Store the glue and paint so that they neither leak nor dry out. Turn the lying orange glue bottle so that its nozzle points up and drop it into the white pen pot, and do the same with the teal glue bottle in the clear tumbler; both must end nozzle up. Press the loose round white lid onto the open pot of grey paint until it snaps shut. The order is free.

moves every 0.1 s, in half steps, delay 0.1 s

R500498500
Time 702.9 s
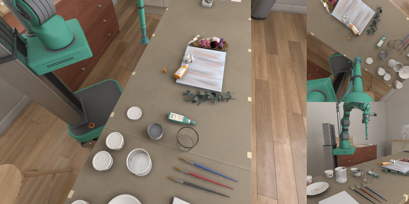C559 R489585366500600500544500410040e405483405

R511510507500504500500
R528526515500510500500
R547542524500514500500
R564550532500518500500
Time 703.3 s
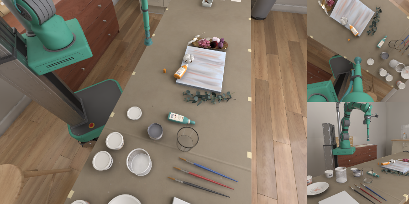C559 R493589368500600500540500408040e407484405

R573556537500522500500
R575556539500522498500
R573556539500522498500
R573556539500522498500
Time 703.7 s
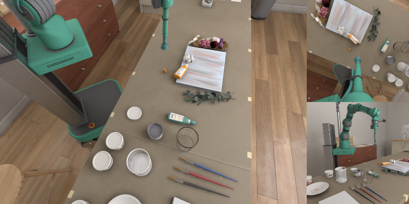C559 R509602376499600500524500403040e422492404

R571562536500522498500
R564568532500522496500
R556574529502522496500
R547580524502522498500
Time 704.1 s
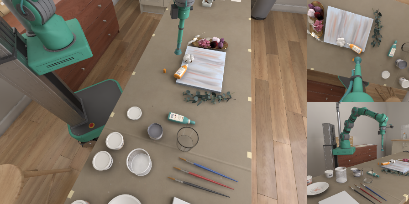C559 R524617384499600500507500400040e436503405

R532574518500518498500
R517554510500514498500
R509528505
R502514502500502498500
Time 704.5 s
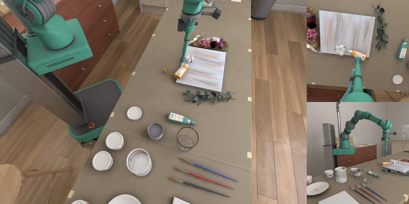C559 R531632388499600500494500400040e446514405

R498504500500502498500
hold
hold
hold
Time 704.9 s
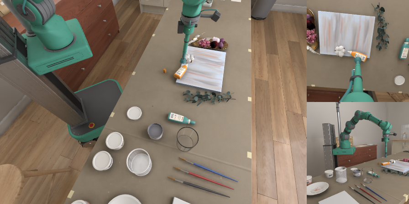C559 R531633388500600500493500400040e446514405

hold
hold
R498494500
hold
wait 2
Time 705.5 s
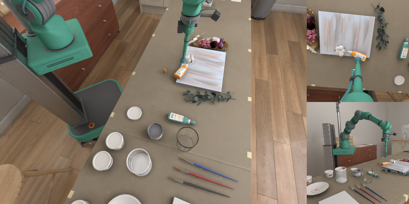C559 R531632388500600500493500400040e446514405

R500524502
R500550502500500500460
R500558502
R504548502
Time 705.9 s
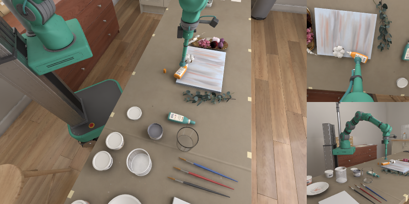C559 R531640388499600500494500400040e448517405

R502538502
R498526502
R498510500
hold
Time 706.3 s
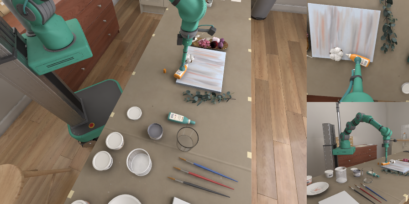C559 R532647388500600500493500400000e451521405

hold
hold
R497478490503502496500
R491452479505504491500
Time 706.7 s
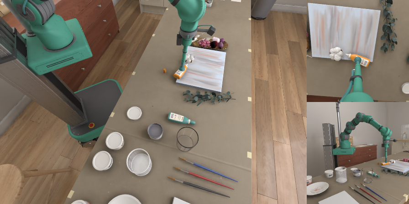C559 R531647388500600500493500400000e451521405

R483432458510506483500
R472434439516510480500
R465440424519512477500
R464450418517512476500
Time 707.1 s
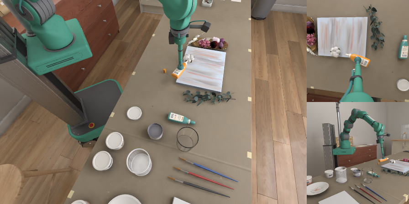C559 R527633377514599509488511401000e440510399

R463456414515512476500
R461462414515510476500
R461468412517510476500
R461472412517512476500
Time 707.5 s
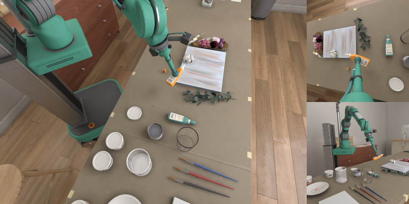C559 R518624358534592520483527405000e425502388

R461474412517512476500
R461476410515512476500
R461478408515512476500
R461480410517510474500
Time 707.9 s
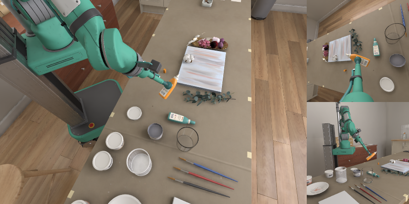C559 R509618337553580527481543412000e415502376

R459482410517510474500
R459484408517512474500
R461486408517512476500
R461488408517512476500
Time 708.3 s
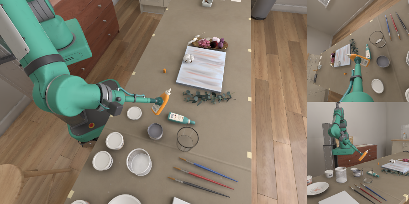C559 R499614317570564532484558420000e407508362

R459488408515512474500
R459490408515514474500
R459494410517514474500
R459498410517512474500
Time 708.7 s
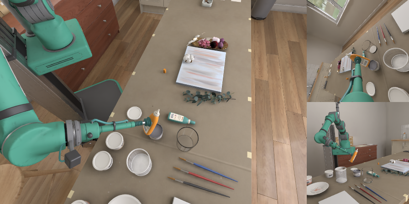C559 R490612296583545532489571430000e400520347

R459502408517512474500
R461504412515512476500
R470506433512510480500
R481506456508508485500
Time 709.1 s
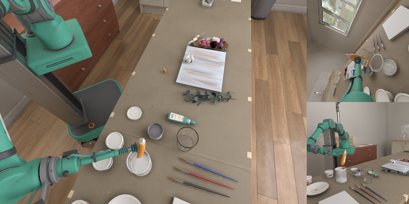C559 R481613276592525530498580440000e392539333

R491504477
R497502490502504498500
hold
hold
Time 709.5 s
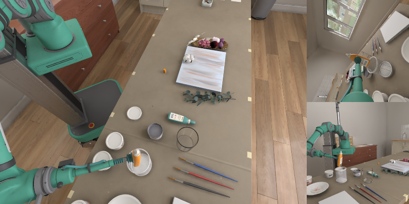C559 R479614271594519527500582443000e390547329

hold
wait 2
R504498503
hold
hold
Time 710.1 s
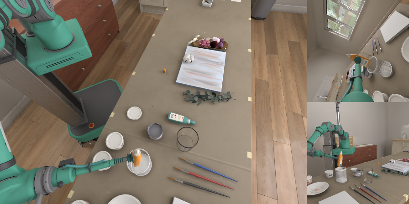C559 R479614271594519527500582443000e390547330

R502498502
hold
R502500502
R500516502
R500536504
R500550504500500498500
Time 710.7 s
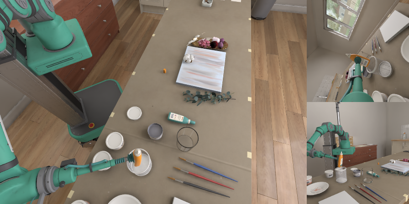C559 R479616271594520527500582443000e390548329

R500556504
R500552502
R502542502498500500530
R502524502
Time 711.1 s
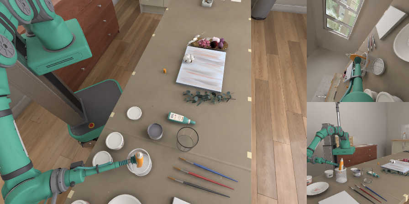C559 R479628272594518528501582443000e390557327

hold
R500498502
hold
hold
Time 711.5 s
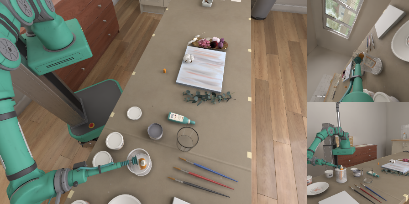C559 R479631272594519528500582442040e391560327

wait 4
R500496502
hold
hold
R492476503501504508500
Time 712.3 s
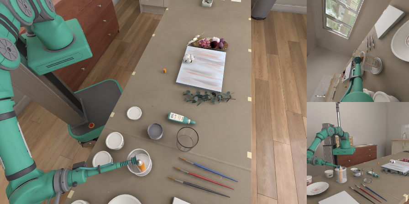C559 R479630272594519528500582442040e390559327

R489454507502506516500
R498448520501508522500
R514464533501508526500
R527470539502510530500
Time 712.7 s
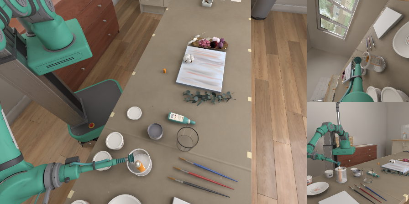C559 R478623273593528523489582443040e390544331

R536478544502512532500
R540486548502512534500
R542492545502512534500
R544498545502512534500
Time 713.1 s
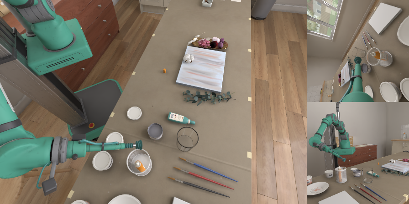C559 R485619282586549515466577447040e395523344

R544502545502512534500
R546504545502512534500
R546504545502512534500
R544506543502512534500
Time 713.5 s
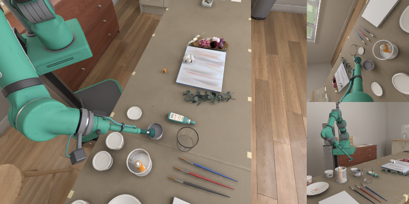C559 R495619292572569508442566452040e404511356

R541510541502512532500
R541512541502514532500
R541514541504514532500
R541516539504512532500
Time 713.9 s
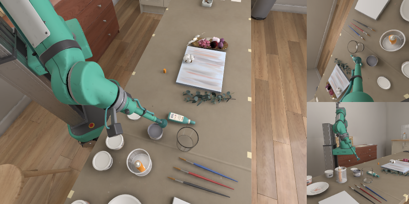C559 R504622301553585503423550459040e413508365

R541520539502514532500
R541522539502514534500
R541524539502514534500
R536530534502514532500
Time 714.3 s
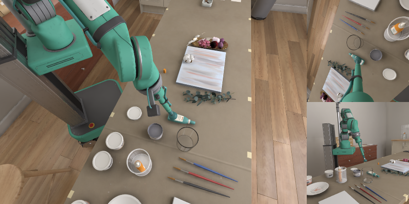C559 R514626310531595501410529468040e426513369

R532532532500512530500
R525532527499512528500
R516528518501510522500
R509522509502506514500
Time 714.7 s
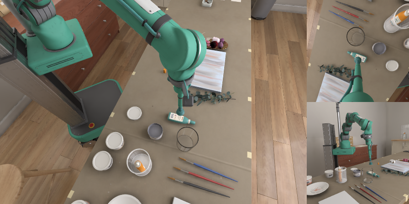C559 R521633317507600499403507478040e441527371

R503510506501502506500
R500502502
R498498502500500500500
R498498502
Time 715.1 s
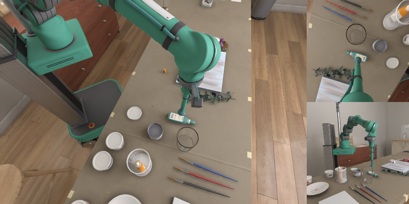C559 R523637319500600500402500480040e446535370

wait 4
R498498500
hold
R498496500
R498496500
hold
R498498500
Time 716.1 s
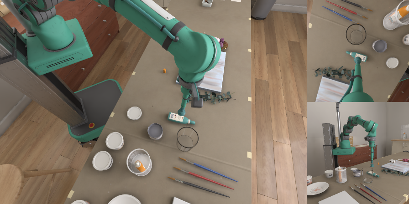C559 R523637318500600500402500480040e446535370

R498516500
R498540502500500500460
R498552502
R500550500
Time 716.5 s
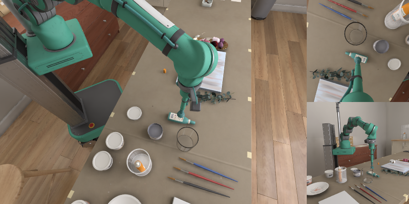C559 R523643319500600500402500480040e446537370

R498542500
R498528502
R498512502
R500502500
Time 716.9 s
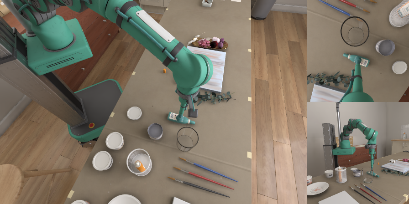C559 R522651319500600500402500480000e448542369

hold
hold
R502482500497500492500
R502462500494498483500
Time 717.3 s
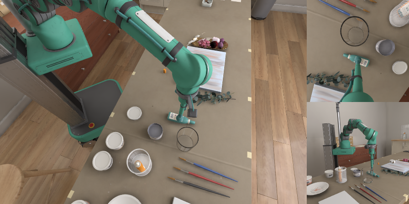C559 R522651319501600500402501480000e448542369

R500448498493498475500
R500452498493498473500
R502454496492498469500
R503454496490498467500
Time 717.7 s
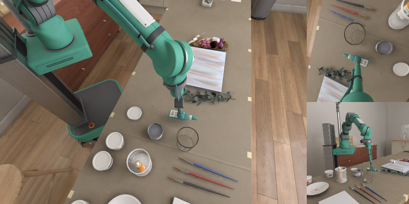C559 R522641318520598494404519478000e439524372

R501454492490498467500
R503458492492498469500
R503464492493498473500
R503468490493498477500
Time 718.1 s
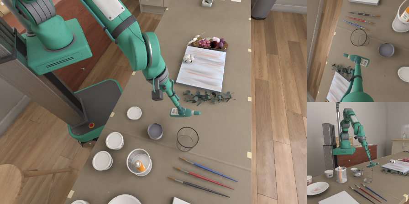C559 R522631317544589488412540475000e428511375

R503472492493498479500
R505474489493500479500
R505476487493500479500
R504476485493498479500
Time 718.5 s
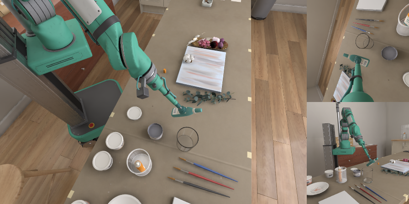C559 R522625315558580484420553472000e421507377

R502476486493498479500
R504476481493498477500
R505476477493498475500
R505476471493498473500
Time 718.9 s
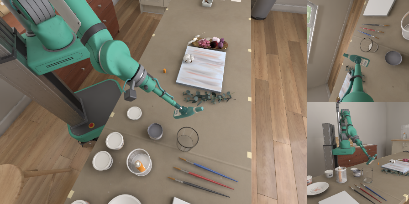C559 R522620311571568481430565468000e414509379

R504478465490498469500
R505484459490498465500
R505490455488498465500
R504496453488498465500
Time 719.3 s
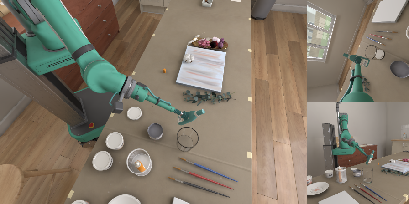C559 R523615303586547479448577463000e408519377

R504500453490498465500
R503502459490500469500
R503504471491500477500
R502502484494500487500
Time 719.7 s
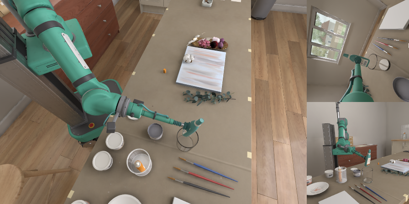C559 R523615294594524477468584456000e407534371

R503502492497500494500
R502502498500500498500
hold
R502500500
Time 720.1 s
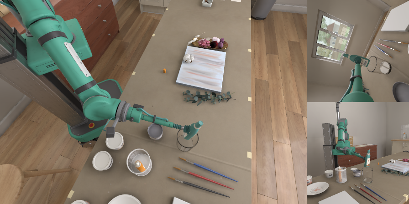C559 R523616292595519477472585455000e408539369

hold
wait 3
R506502499
R506504499
hold
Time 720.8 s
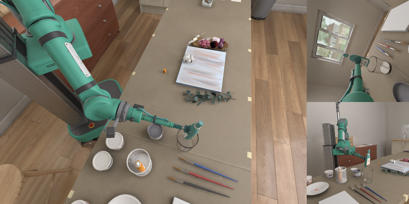C559 R524616292595519477472585455000e408539369

hold
R502520500
R502542500
R504556500
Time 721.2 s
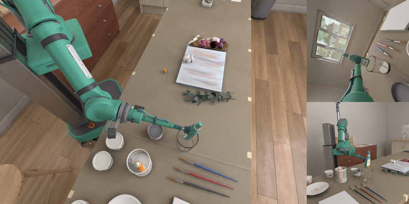C559 R524619292595519477472585455000e408540368

R504558498498502500500
R502550498
R502540500500500500530
R502522500
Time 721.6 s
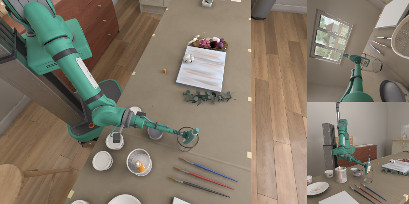C559 R524630292595519477472585455000e411548366

hold
hold
hold
hold
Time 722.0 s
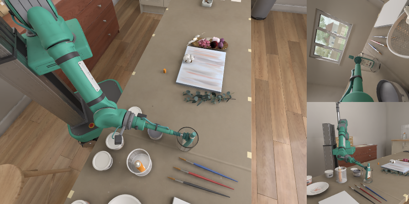C559 R524633291595519477472585455040e411550365

hold
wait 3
R498496502
hold
hold
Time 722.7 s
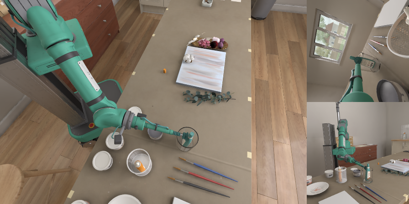C559 R524632292595519477472585455040e411550365

R498498502
hold
hold
R485482508501500508500
R470466516502498516500
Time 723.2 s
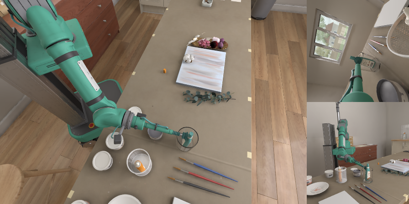C559 R524632292595519477472585455040e411550365

R458462523503496524500
R453476530506496530500
R452480534506496534500
R450486536507496537500
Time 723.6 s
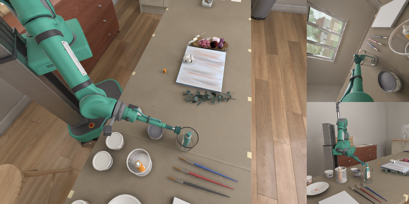C559 R515626296591535479459580456040e405534371

R448490537507496537500
R448494537507494537500
R448498539507494537500
R450502538507496537500
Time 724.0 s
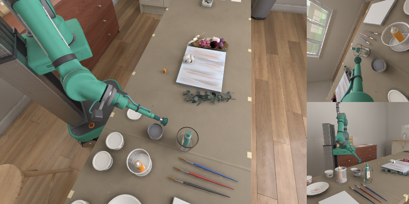C559 R504624304579559483440568458040e401517377

R452504538506496535500
R452508536508496533500
R454510536508496533500
R458512535506496534500
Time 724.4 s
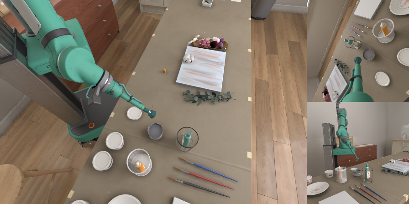C559 R492625312561578488425552459040e401504380

R458514533506496534500
R454518536506496535500
R452522536507496537500
R454526536507496537500
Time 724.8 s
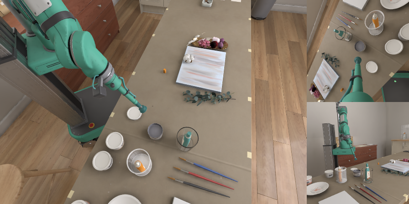C559 R483628319540591493416534458040e403498382

R456532534507496537500
R459538529506496535500
R467538524506498534500
R478530517505498526500
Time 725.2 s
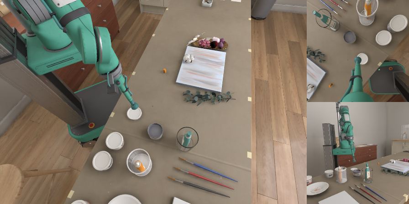C559 R473636326514599498411512457040e409499381

R489520507502498516500
R495512505501498508500
hold
hold
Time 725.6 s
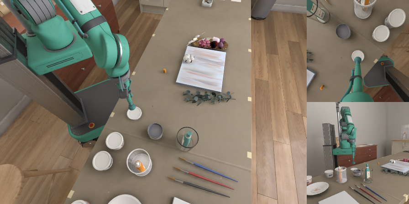C559 R470641329501600500410500456040e415503379

Re507494495
hold
hold
hold
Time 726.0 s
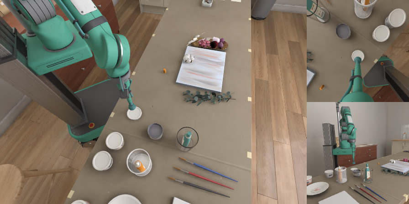C559 R470641329500600500410500455040e415503379

R498524500
R498548500500500500460
R498554502
R500548502
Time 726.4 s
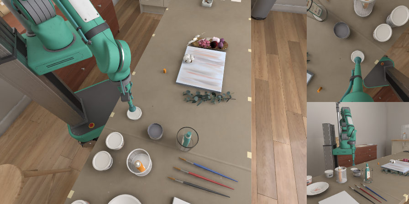C559 R470647329500600500410500455040e417505377

R500538500
R500524500
R500510500
hold
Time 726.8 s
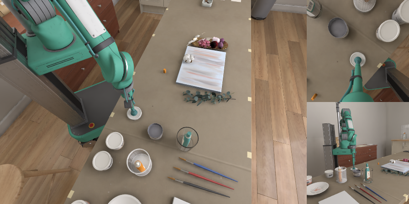C559 R470655329500600500410500456000e420510374

hold
R503482492500506500500
R510458481500514500500
R518440464500524500500
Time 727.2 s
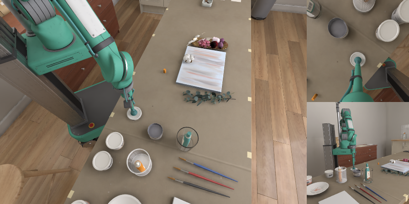C559 R470654328500600500410500457000e420509375

R524440449500530502500
R527444440500532502500
R529450438500534500500
R528452436500534500500
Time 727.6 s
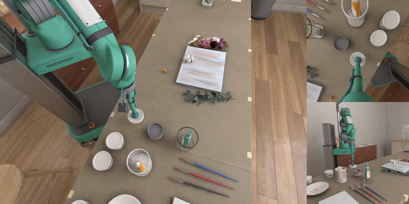C559 R475641318500600500403500477000e419509373

R528456434500534500500
R532460432498534500500
R532466434498532500500
R524478447500526500500
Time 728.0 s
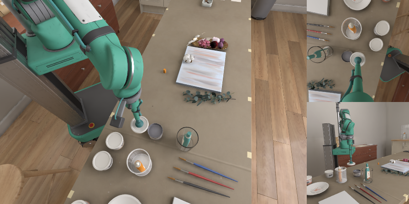C559 R481631303500600500400500504000e422514366

R516488462500518498500
R509494479498508498500
R507498491
R504500500
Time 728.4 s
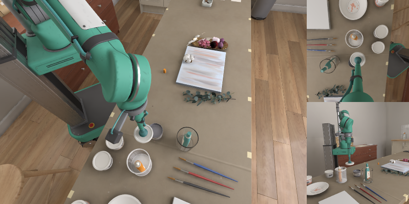C559 R485627294500600500402500518000e424519361

R502500500500500500500
hold
hold
hold
hold
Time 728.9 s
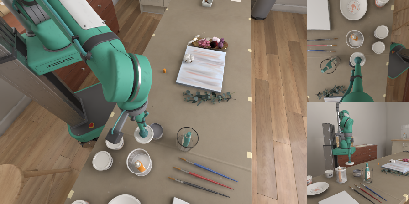C559 R485627294500600500402500518000e424520361

R502502500
hold
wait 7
R516520514
R532542530
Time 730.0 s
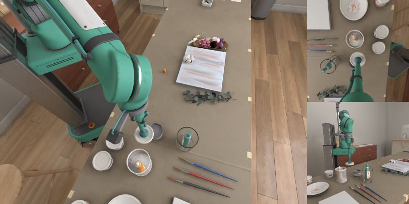C559 R486628294500600500402500518000e424520361

R543558541
R543558539
R527550527
R514534512
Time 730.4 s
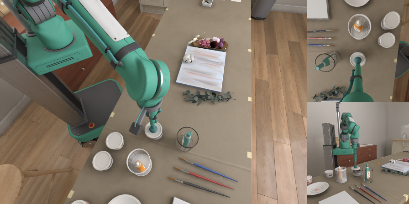C559 R494641303499600500402499518000e430525363

R504522503
R500518500
R500516500
R500514500
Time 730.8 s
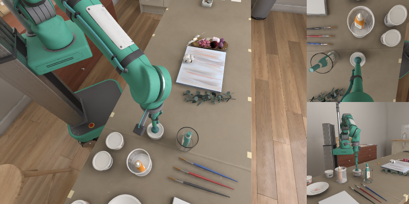C559 R495645304500600500402500518000e432527363

R498522502
R497528504
R497536504
R495540505
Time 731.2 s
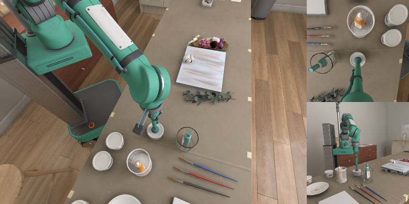C559 R495646304501600499402501518000e432527363

R495540505
hold
hold
R495536505
R495534505502500502530
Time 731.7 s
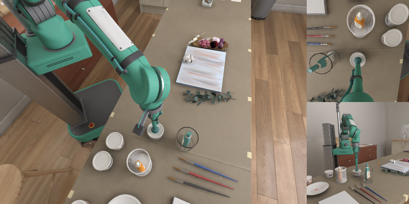C559 R495647304501600499402501518000e432528363

R496522502
R498508502
R500500500
R502488500
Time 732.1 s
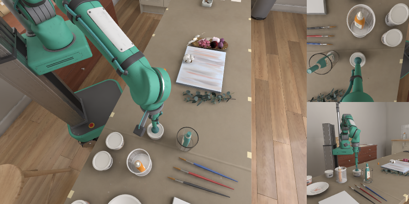C559 R495647304500600500402500518040e432528363

R500462500
R500440500
R500416500
R498402502
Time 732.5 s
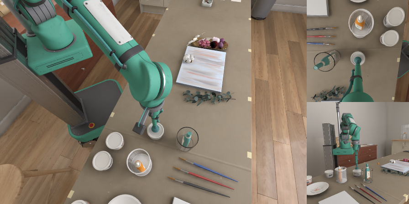C559 R495640303500600500402500518040e431525364

R498396502
R498402502
R500420500
R498442500
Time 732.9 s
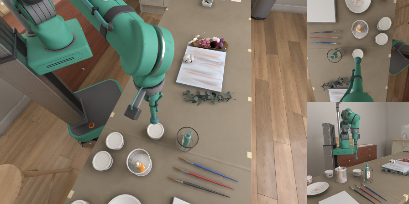C559 R495618303501600500402501518040e427516367

R498470502
hold
hold
hold
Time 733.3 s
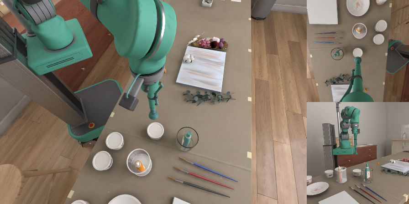C559 R495611303500600500402500518040e426514368

hold
hold
R498496502
hold
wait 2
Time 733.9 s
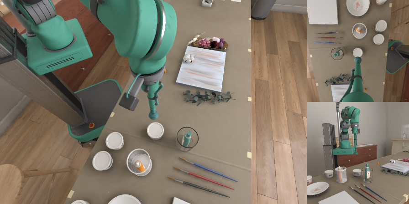C559 R495611304500600500402500518040e426514368

hold
hold
hold
hold
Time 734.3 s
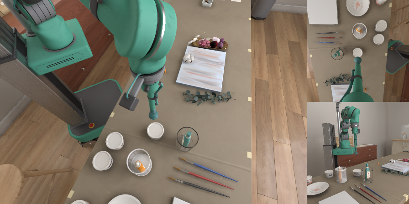C559 R495611304500600500402500518040e426514368

hold
hold
hold
hold
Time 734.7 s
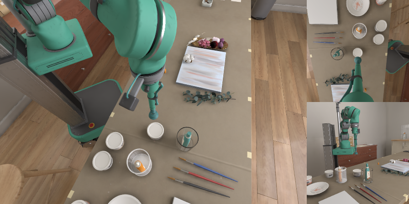C559 R495611304500600500402500518040e426514368

done
